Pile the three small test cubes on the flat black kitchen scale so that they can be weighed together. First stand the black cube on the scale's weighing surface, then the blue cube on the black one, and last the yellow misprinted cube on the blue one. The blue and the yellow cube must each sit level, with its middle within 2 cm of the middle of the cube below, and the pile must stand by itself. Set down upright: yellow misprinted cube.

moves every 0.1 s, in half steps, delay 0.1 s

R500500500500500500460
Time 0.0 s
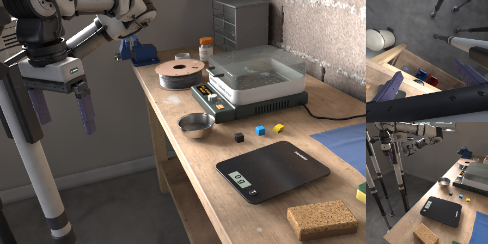C528 R440578393500600501412499548110e468539476

R510502507500498500460
R522508517500494500460
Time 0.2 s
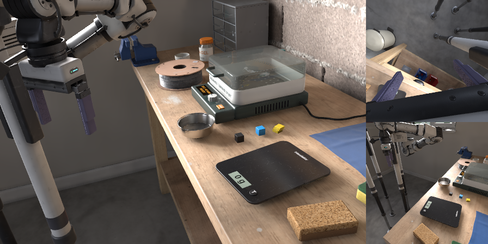C528 R440578393500600501412499548110e468539476

R546516532500490500500
R569522548500486500500
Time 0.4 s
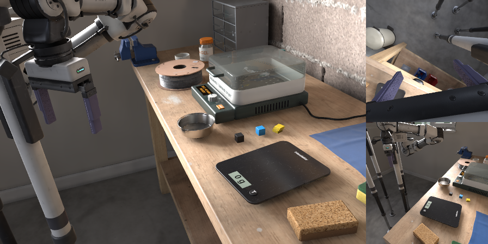C528 R443579395500600501411499546104e468540479

R585528560500484500460
R589530565500484500467
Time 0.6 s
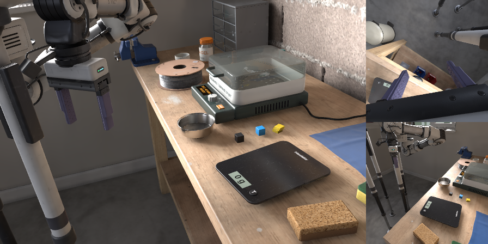C528 R451582401499600500409499541076e468543485

R590530566501484498500
R590528564501482498500e473514568
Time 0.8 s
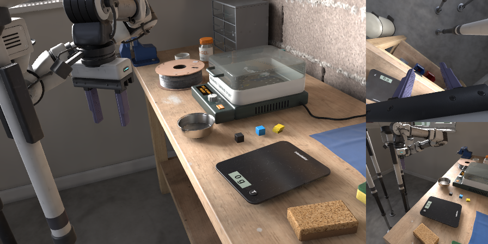C528 R460585407499600500407499536050e467547493

R590528564501480498500e467500563
R590528564500480500500e472508557
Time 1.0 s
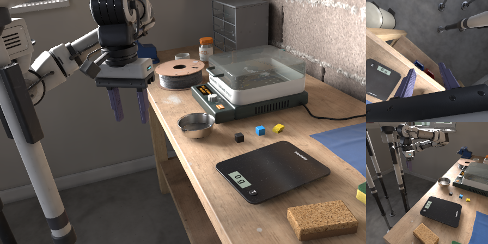C528 R469588414499600500404499530050e465549500

R591528565500480500500
R590530564500480500500
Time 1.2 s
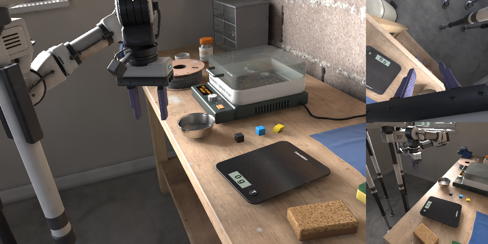C528 R478591420499600500403499523050e462549506

R589530565501480498500
R589530565501478498500
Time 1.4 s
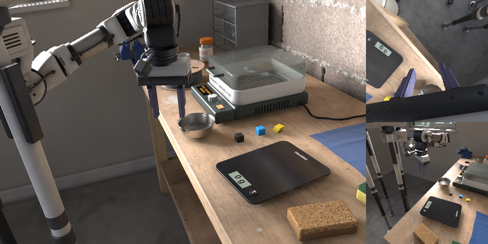C528 R488594427499600500401499516050e460552510

R590530564501478498500
R590530564501480498500
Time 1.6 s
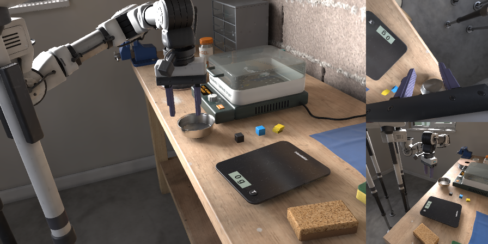C528 R497597433499600500400499508050e459554513

R588532562498480499500
R585536563498480499500
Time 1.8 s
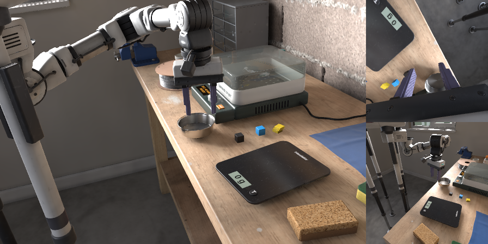C528 R506600440499600500400499501050e458556514

R584544562501482498500
R582552558501484498500
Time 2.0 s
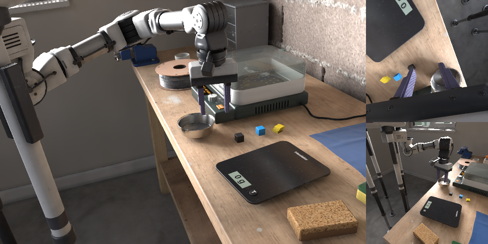C528 R515604446499600499400499494050e458558515

R569562548501484498500
R552570534501484498500
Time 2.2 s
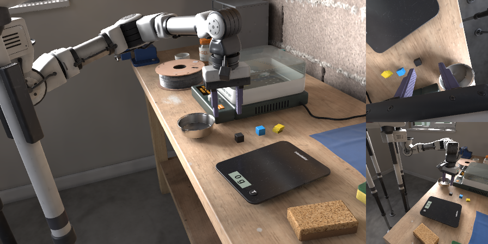C528 R524609452500600500401500488050e459561515

R531566519501486498500
R512550507500490500500
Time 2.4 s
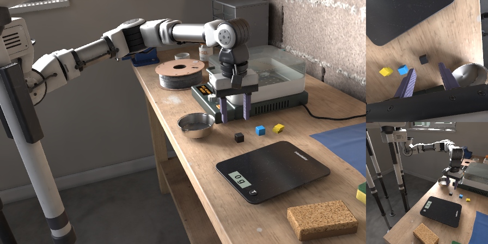C528 R528617455500600500402500482050e460565514

R503528500498494499500
hold
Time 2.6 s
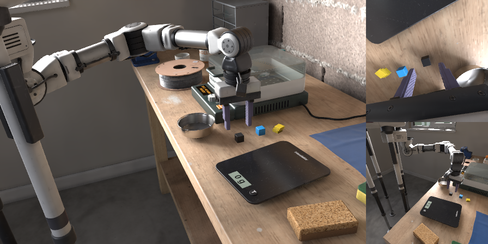C528 R529621456499600500402499479050e461567514

R500502500501498498500
R500500500
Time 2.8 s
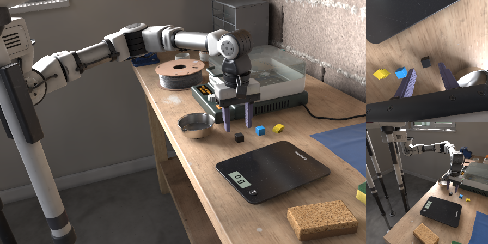C528 R529622456500600500402500478050e460568514

R500500500500500500500
hold
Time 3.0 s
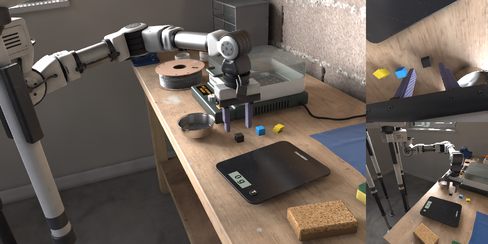C528 R529622456500600500402500478050e460568514

R501508496500498500500
R501524488500494500500
R503534487500494500500
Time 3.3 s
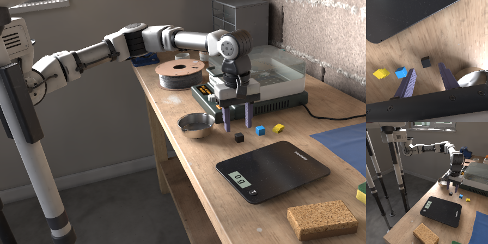C528 R529623456500600500403500477050e461568514

R502532491499492502460
R500522497500494500460
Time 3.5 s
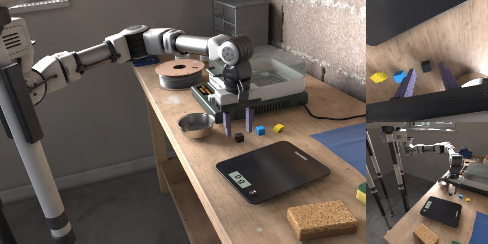C528 R529626454500600500403500475050e461570513

R500512500500496500460
hold
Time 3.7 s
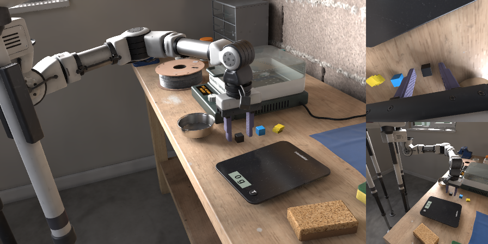C528 R529629454500600500404500473050e462571513

hold
hold
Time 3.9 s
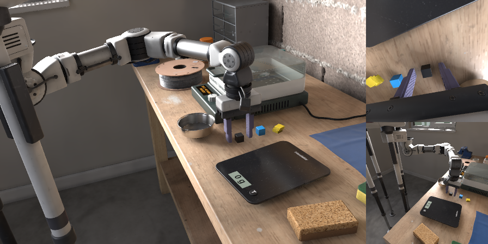C528 R529629454500600500404500472050e462571513

R500500500500500500460
R500500500500500500470
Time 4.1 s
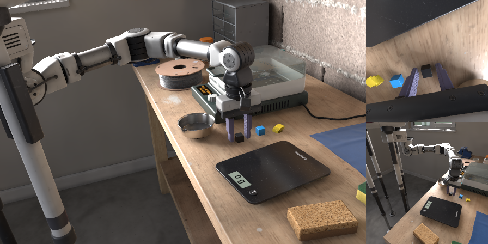C528 R529629454500600500404500472023e462571513

hold
hold
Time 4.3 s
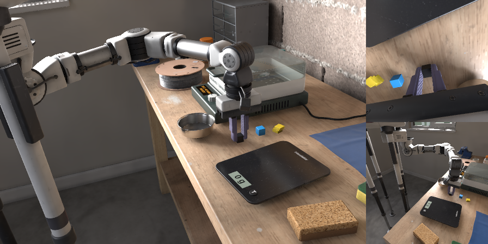C528 R529629454500600500404500472019e462571513

R501484498
R502468494
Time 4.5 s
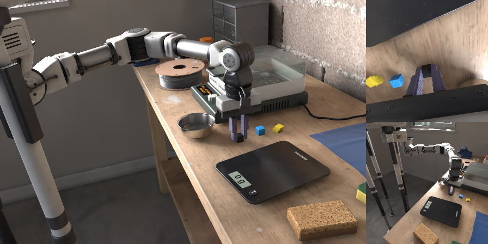C528 R529629454500600500404500472018e462571513

R513452470
R525448441
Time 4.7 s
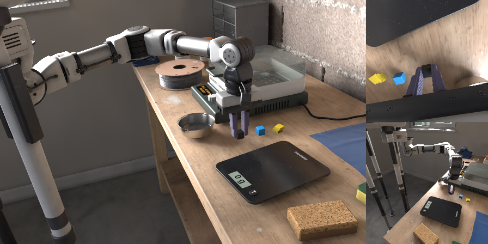C528 R530625453500600500404500472018e462570513

R536464414
R542484399
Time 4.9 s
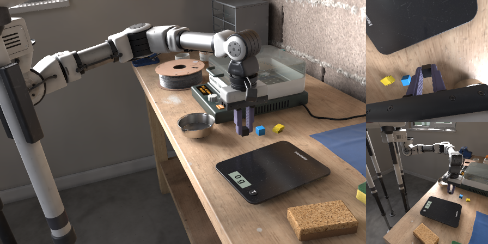C528 R533620446500600500404500472018e465567508

R546496394
R547498395
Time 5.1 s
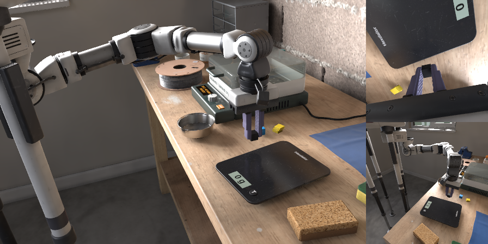C528 R537619435499600500404499472018e470566498

R542506406
R532514421
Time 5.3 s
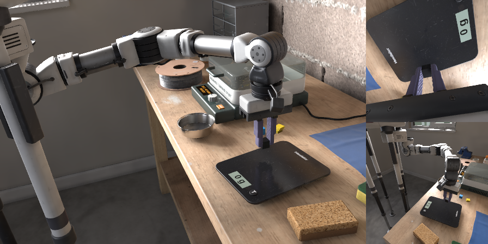C528 R542618424499600500404499472018e474566487

R520522450
R511522476
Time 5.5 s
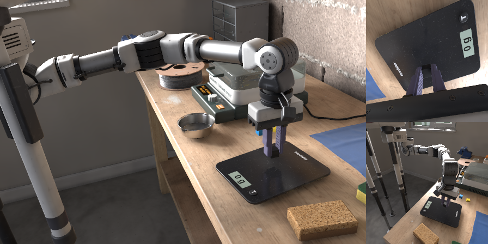C528 R545620417499600500404499472018e476567477

R505516494
hold
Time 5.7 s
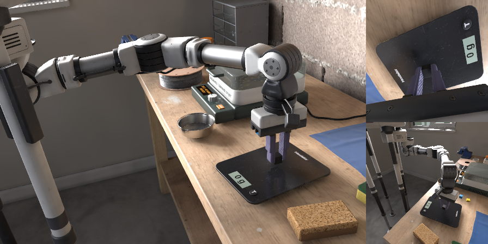C528 R546622415500600500404500472018e477568473

hold
hold
hold
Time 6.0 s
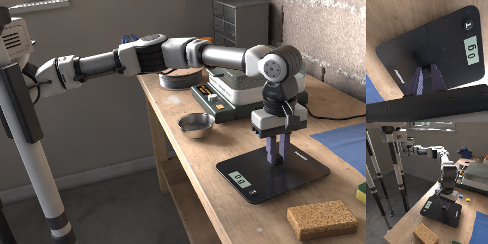C528 R546623415500600500404500472018e477568473

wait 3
R500502503
R500506503
R500510503
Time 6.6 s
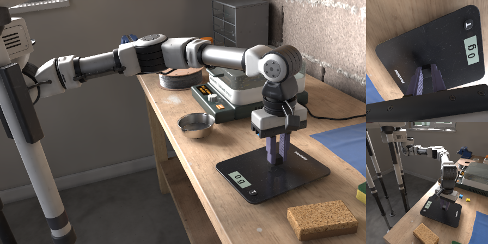C528 R546623415500600500404500472018e477569473

R502510501
R502508501
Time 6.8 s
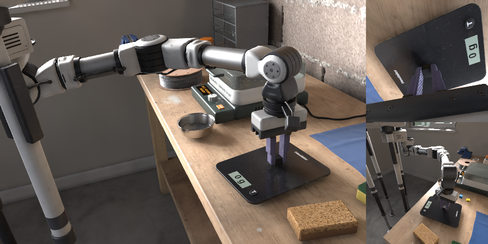C528 R546624416500600500404500472018e477569474

R500506500
R500506500498500499531
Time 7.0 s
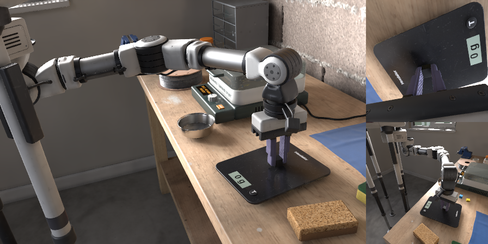C528 R546625416500600500404500472018e477569474

R500500500500500500500
hold
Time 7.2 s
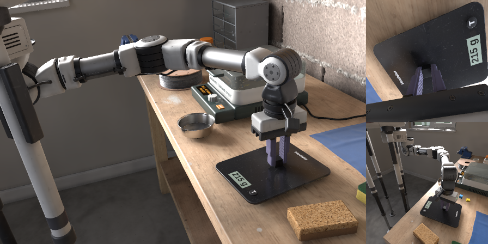C528 R546625416501600500404500472018e477569474

hold
hold
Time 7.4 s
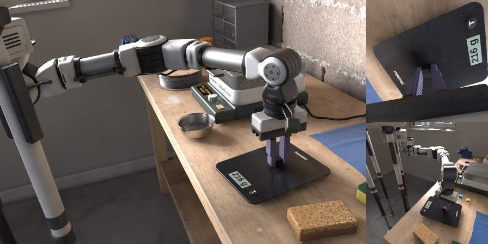C528 R546625416500600500404500472025e477569474

hold
hold
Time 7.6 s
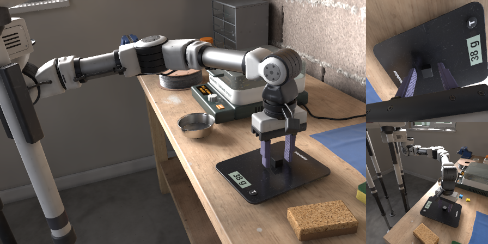C528 R546625416500600500404500472049e477569474

R500498500500500500492
R499482504
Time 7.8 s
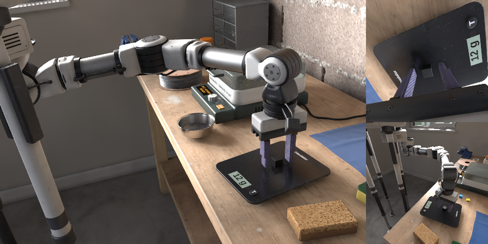C528 R546625416500600500404500472049e477569474

R500466513
R499462547
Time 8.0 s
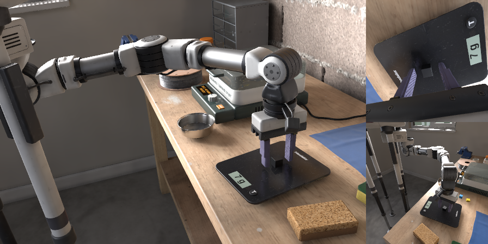C528 R546623416500600500404500472049e477569474

R498470584
R497482609
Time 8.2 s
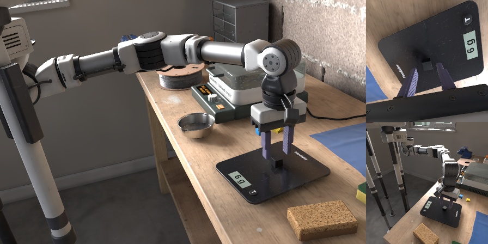C528 R546619419500600500404500472041e476567477

R498494614
R497500616
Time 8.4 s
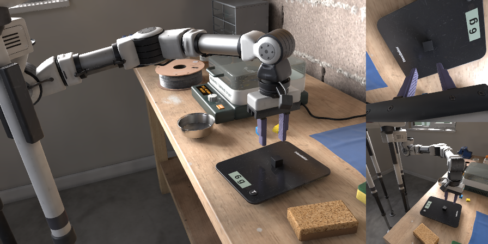C528 R546617431500600500404500472041e474565485

R497502616
R498510604
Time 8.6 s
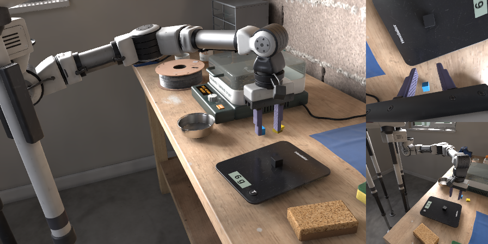C528 R546617442500600500404500472041e472565494

R499522587
R499530554
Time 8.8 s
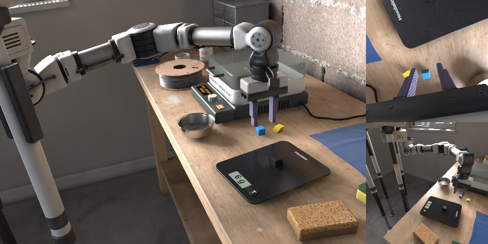C528 R546618454500600500404500472041e469566501

R499530524
R501518506500502500500
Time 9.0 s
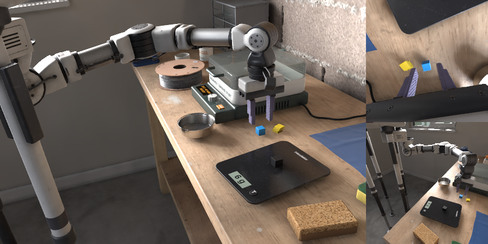C528 R546622461500600500404500472041e467568505

hold
R500500500
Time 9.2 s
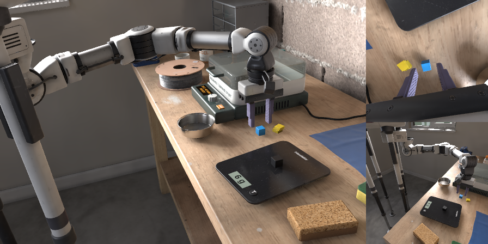C528 R546623461500600500404500473041e467568505

hold
hold
hold
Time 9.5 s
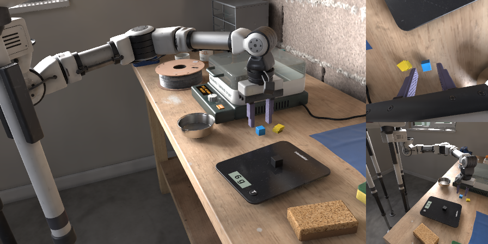C528 R546623461500600500404500473041e467568505

hold
R501500498
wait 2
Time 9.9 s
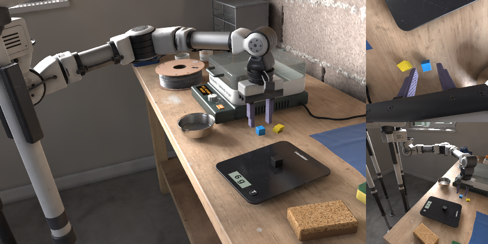C528 R546623461500600500404500473041e467568505

hold
R500514500502498501495
R500526500
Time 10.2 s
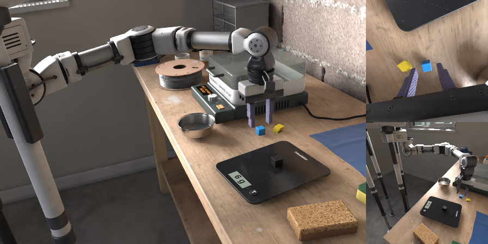C528 R546623461500600500404500473041e467568505

R500530500500498500500
R499526502500498500462
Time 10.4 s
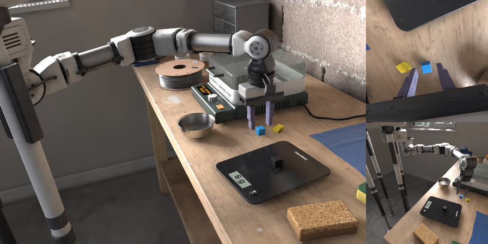C528 R546626461500600500404500472038e467569504

R499516502
R500508500
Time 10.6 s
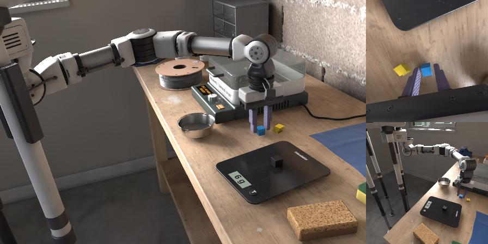C528 R546628461500600500404500471022e467571505

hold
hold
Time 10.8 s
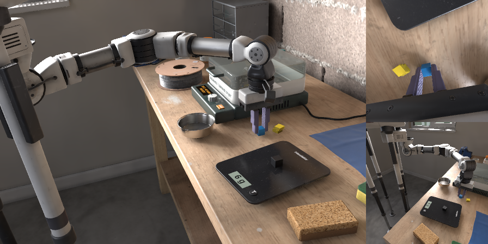C528 R546629461500600500404500471018e467571505

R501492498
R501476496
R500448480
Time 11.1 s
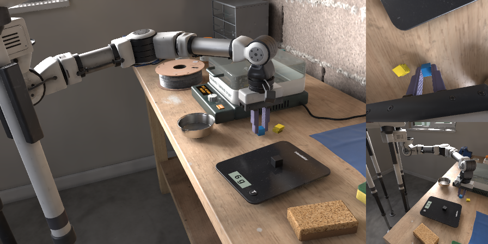C528 R546628461500600500404500471018e467570504

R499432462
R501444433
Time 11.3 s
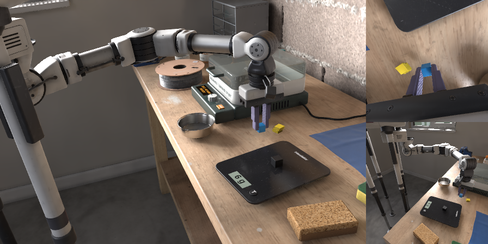C528 R546622458500600500404500471019e468567502

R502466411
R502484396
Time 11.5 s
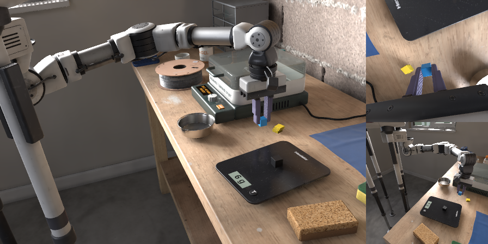C528 R546617454500600500404500471020e469565500

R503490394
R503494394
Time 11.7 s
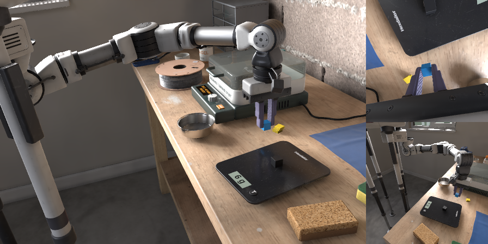C528 R546615443499600500404500471020e472564493

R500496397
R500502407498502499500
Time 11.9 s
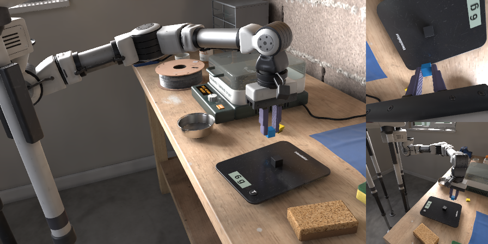C528 R546615432499600501404500471020e474564485

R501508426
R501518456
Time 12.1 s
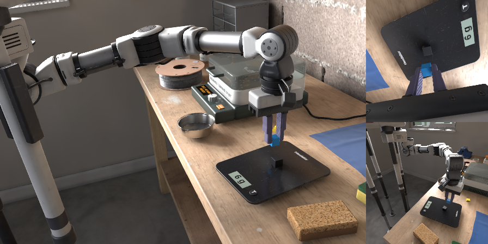C528 R546615422500600500404500472020e476564478

R500520480
R501514496
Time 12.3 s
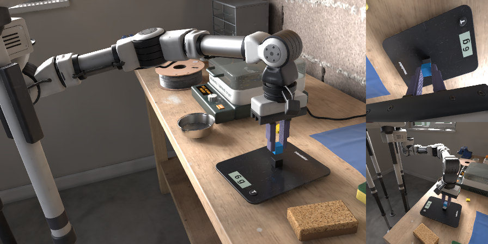C528 R546616417500600500404500472019e477565474

hold
R500502500
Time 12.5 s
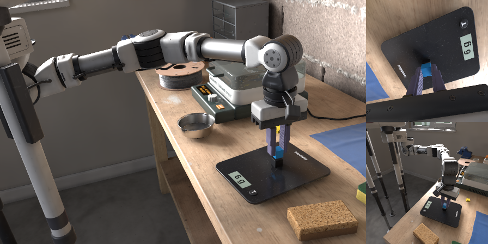C528 R546618416500600500404500472018e477566473

hold
hold
hold
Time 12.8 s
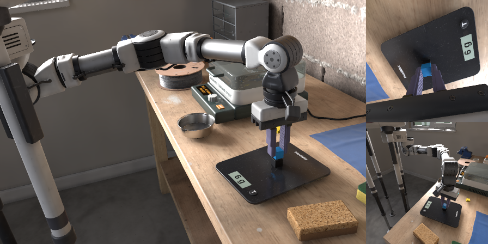C528 R546618416500600500404500472018e477566473

hold
R499504502
R499506502
R502508501
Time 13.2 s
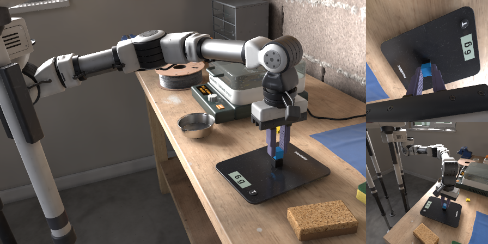C528 R546618416500600500404500472018e477566474

R502506501
R500504500
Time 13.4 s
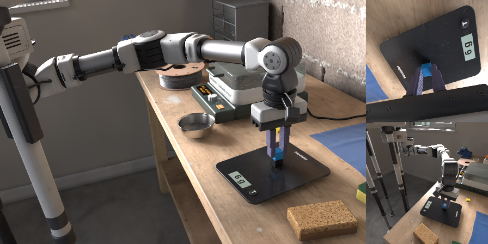C528 R546619416500600500404500472018e477566474

R500504500502500501531
R500504500
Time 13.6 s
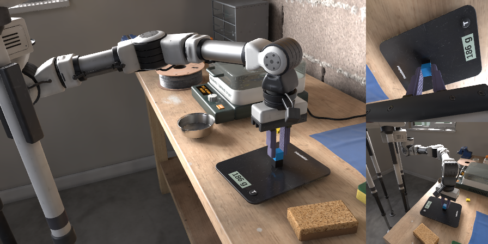C528 R546619416500600500404500472018e477566473

R500500500500500500500
hold
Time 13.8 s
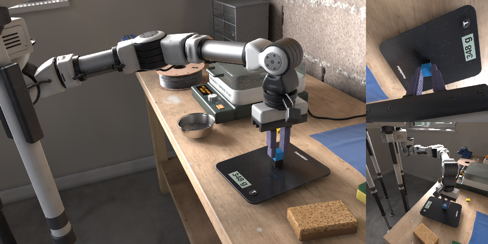C528 R546619416500600500404500472018e477566473

hold
hold
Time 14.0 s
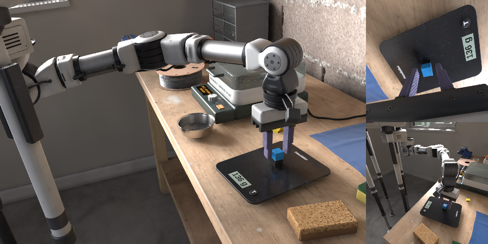C528 R546619416500600500404500472044e477566474

hold
hold
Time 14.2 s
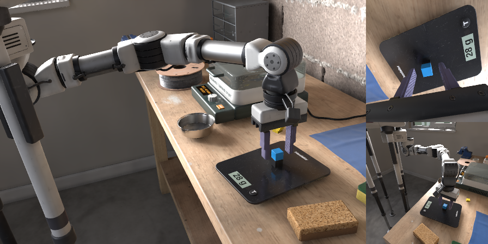C528 R546619416500600500404500472049e477566474

R500486503
R503472510
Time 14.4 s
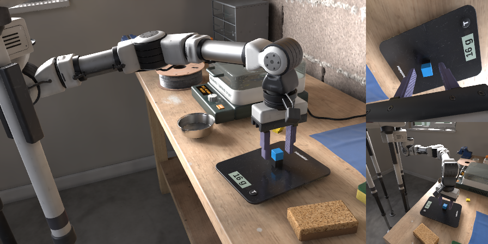C528 R546619416500600500404500472049e477566474

R509464537500498500500
R519470567500494500500
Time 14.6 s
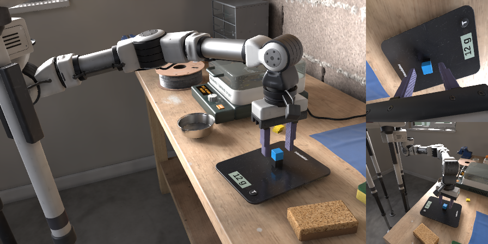C528 R546617417500600500404500472049e477565474

R525484592500488500500
R526498598500484500500
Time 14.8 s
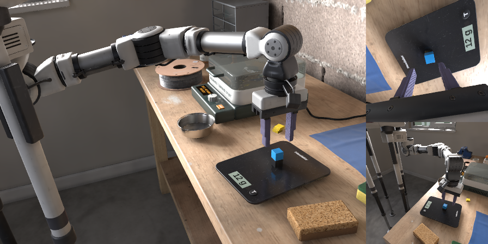C528 R548613423500600500405500470049e476563477

R526506601500482500500
R528508602500480500500
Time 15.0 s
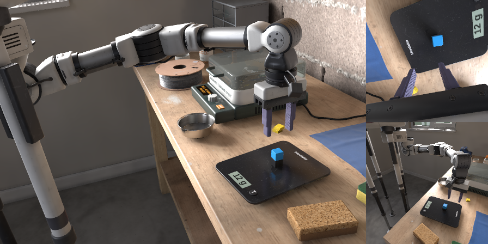C528 R551613433500600500406500465049e475563481

R527510603500480500500
R526514598500480500500
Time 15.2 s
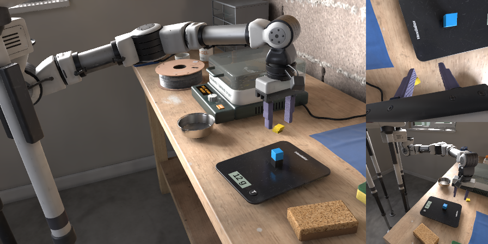C528 R554614444500600500409500459049e474564485

R521528581500480500500
R516542558500480500500
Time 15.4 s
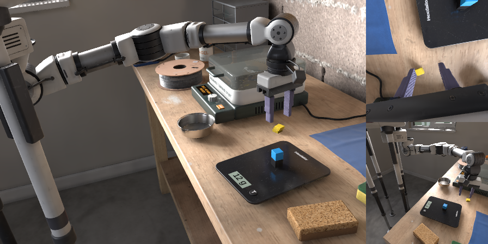C528 R557615454500600500412500452049e473565488

R508542529500484500500
R503532510500486500500
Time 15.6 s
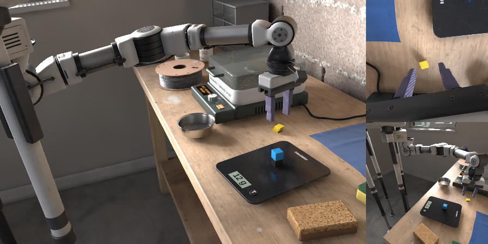C528 R559619461500600499416499446049e473567489

R500516500
R500506500
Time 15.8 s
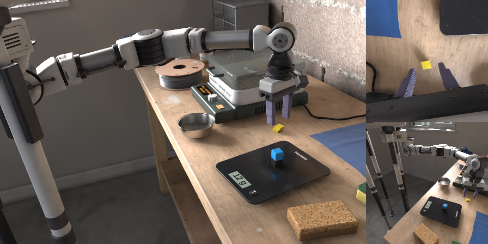C528 R559622462500600499419499442049e473568490

hold
hold
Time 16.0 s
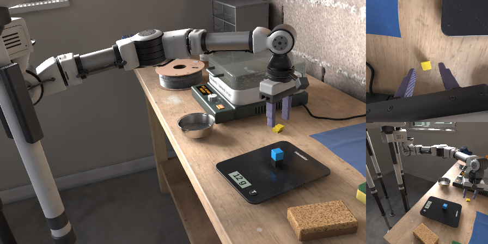C528 R559623462500600499419499441049e473569490

R500514500501500498500
R500526500
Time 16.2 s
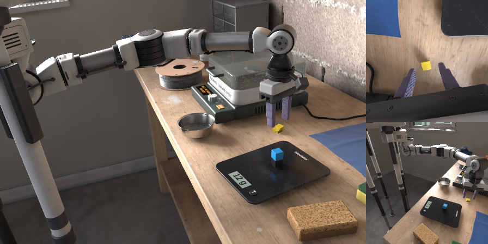C528 R559623462500600499419500441049e473569490

R502530501
R502524501502500501460
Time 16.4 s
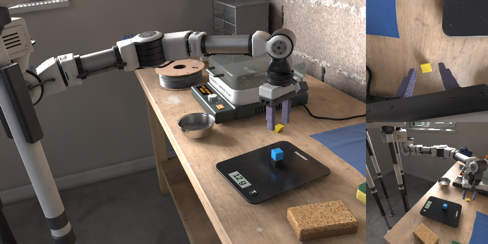C528 R559627462500600500419500441049e473570491

R501516498500500500460
R501508498500500500460
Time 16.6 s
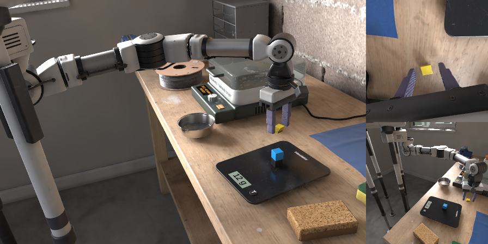C528 R559629462500600500419500441049e473572490

hold
R500500500500500500464
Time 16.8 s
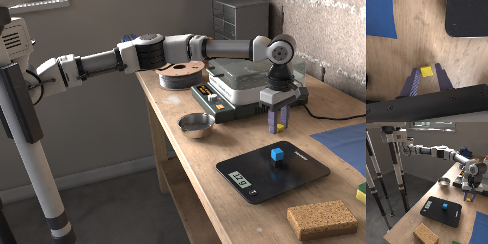C528 R559629462500600500419500441028e473572490

hold
hold
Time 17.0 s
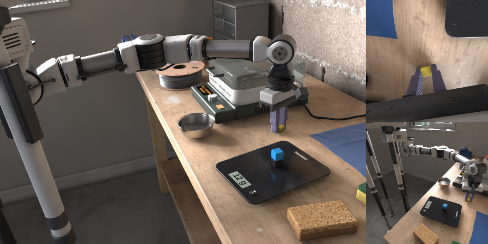C528 R559629462500600500419500441019e473572490

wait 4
R500484500
R498464499
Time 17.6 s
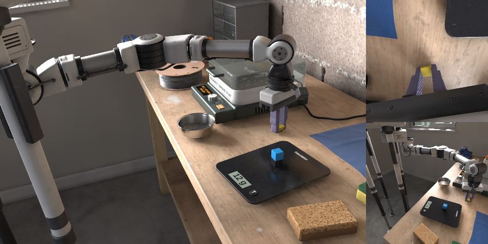C528 R559629462500600500419500441019e473572490

R497438485500504500500
R490424467500510500500
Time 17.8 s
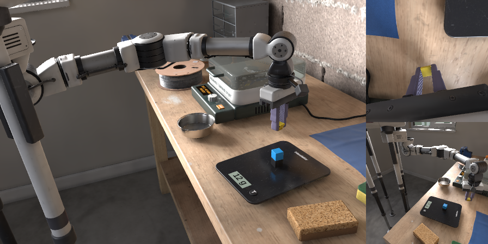C528 R559626462500600500419500441019e473570490

R483432437500514500500
R476454409500516500500
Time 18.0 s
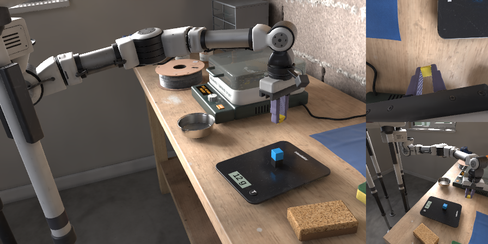C528 R558617458500600500417500444019e473565488

R474474392502518501500
R471484390502520501500
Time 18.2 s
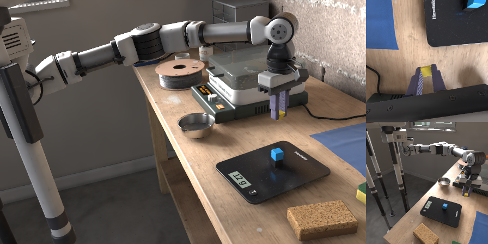C528 R556613450501600500415501448019e474563487

R471488390500520500500
R471488393498520499500
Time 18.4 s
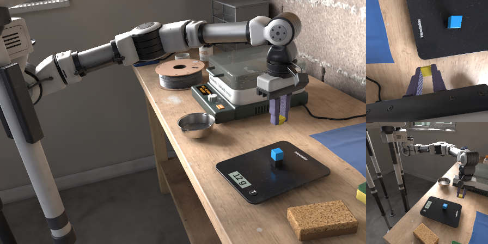C528 R552611436500600501410501456019e475562480

R474494402499518502500
R478502417499518502500
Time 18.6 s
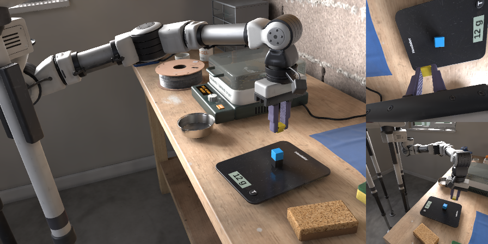C528 R550610428501600501408501461019e475562478

R486514446500516500500
R494520475500512500500
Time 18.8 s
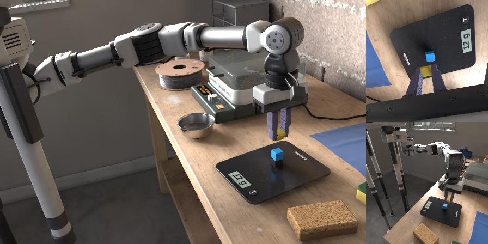C528 R547610419500600501406500467019e476562473

R498516493
hold
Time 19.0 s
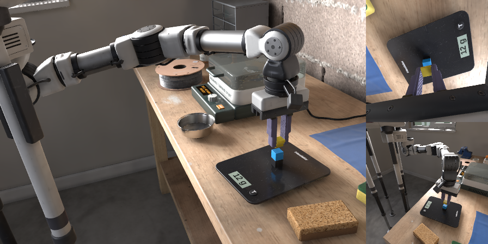C528 R546612416500600501404500471019e477562472

R500502500
hold
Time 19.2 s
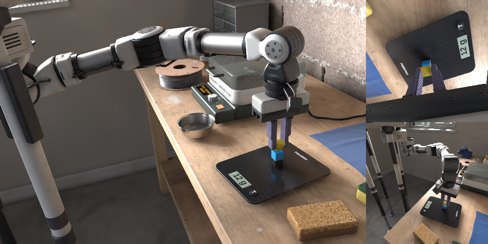C528 R546613415500600501404500472019e477563472

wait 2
R500502500498502499500
R502506501
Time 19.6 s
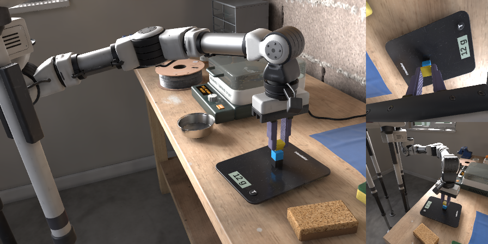C528 R546613415500600501404500472019e477563472

R502508501
R500510500
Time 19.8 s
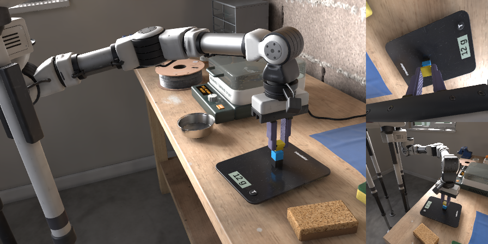C528 R546614415500600500404500472019e477563472

R500508500
R500506500
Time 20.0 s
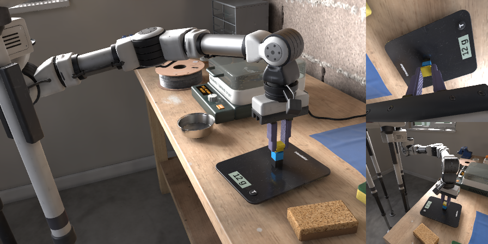C528 R547615415500600500404500472019e477564472

R502502501500500500531
hold
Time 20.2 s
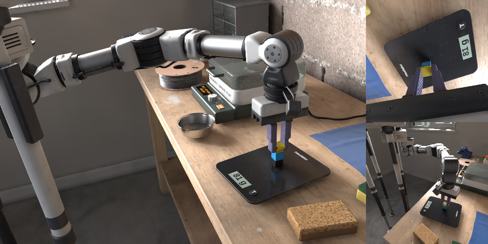C528 R547615415500600500404500472019e477564473

R500502500
hold
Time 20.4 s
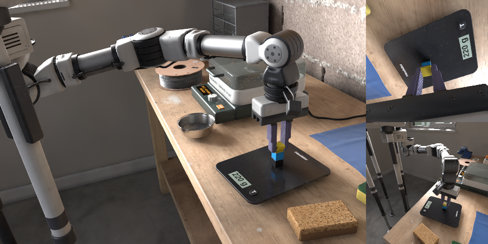C528 R547615415500600500404500472019e477564472

hold
hold
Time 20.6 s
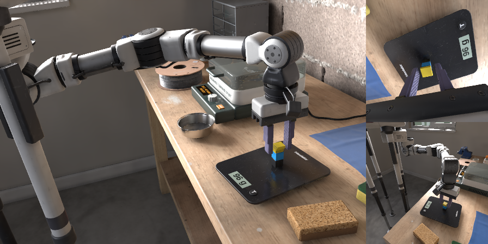C528 R547616415500600500404500472043e477564473

hold
hold
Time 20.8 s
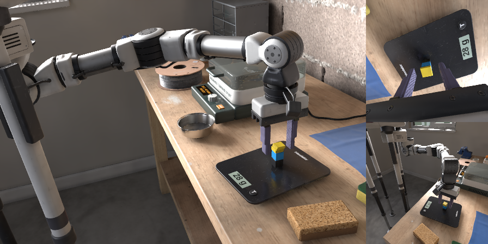C528 R547615415500600500404500472050e477564473

hold
hold
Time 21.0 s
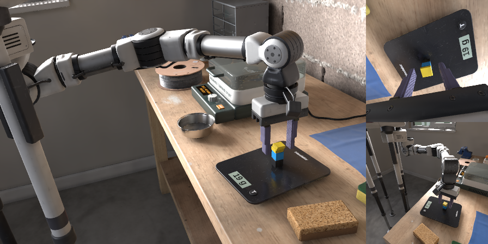C528 R547615415500600500404500472050e477564473

R500484500500500500540
R500464500500500500540
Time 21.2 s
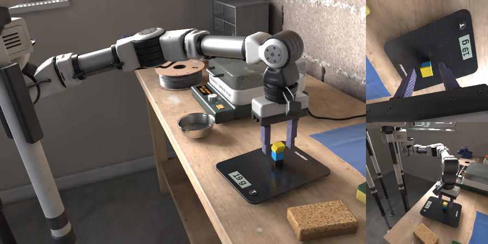C528 R547615415500600500404500472050e477564473

R496434499500500500540
R487412497500500500540
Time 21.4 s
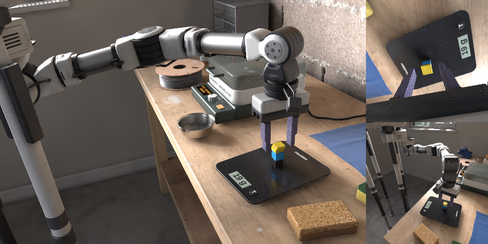C528 R547612415500600500404500472050e477562472

R472404497500500500540
R460416500500500500539
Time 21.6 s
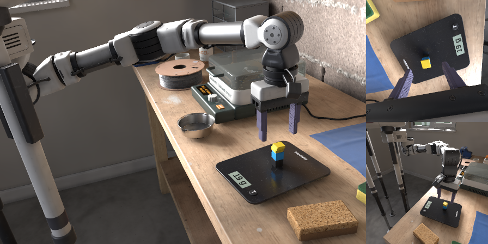C528 R545601415501600500404500472078e475556472

R463438499
R473462499
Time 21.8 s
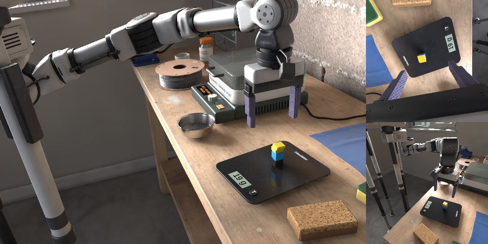C528 R542594415501600500404501472090e474553473

R484482498
hold
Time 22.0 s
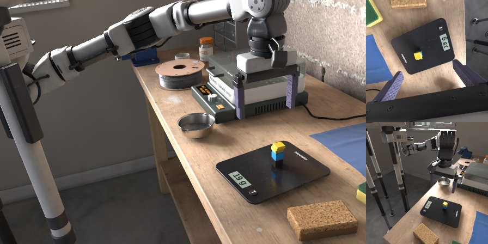C528 R539590415501600500404501472110e473551475

hold
hold
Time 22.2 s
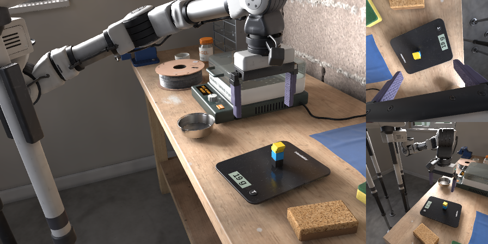C528 R538589415500600500404500472110e473551475

hold
hold
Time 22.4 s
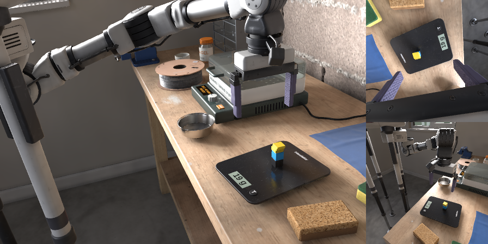C528 R538589415500600500404500472110e473551475

hold
hold
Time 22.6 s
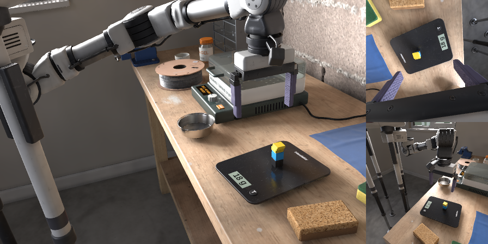C528 R538589415500600500404500472110e473551475

hold
hold
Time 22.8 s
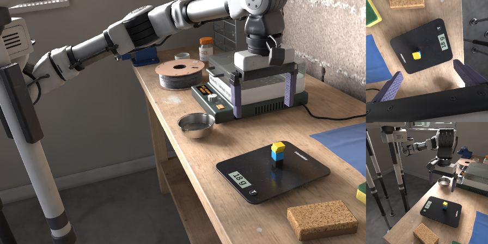C528 R538589415500600500404500472110e473551475

done
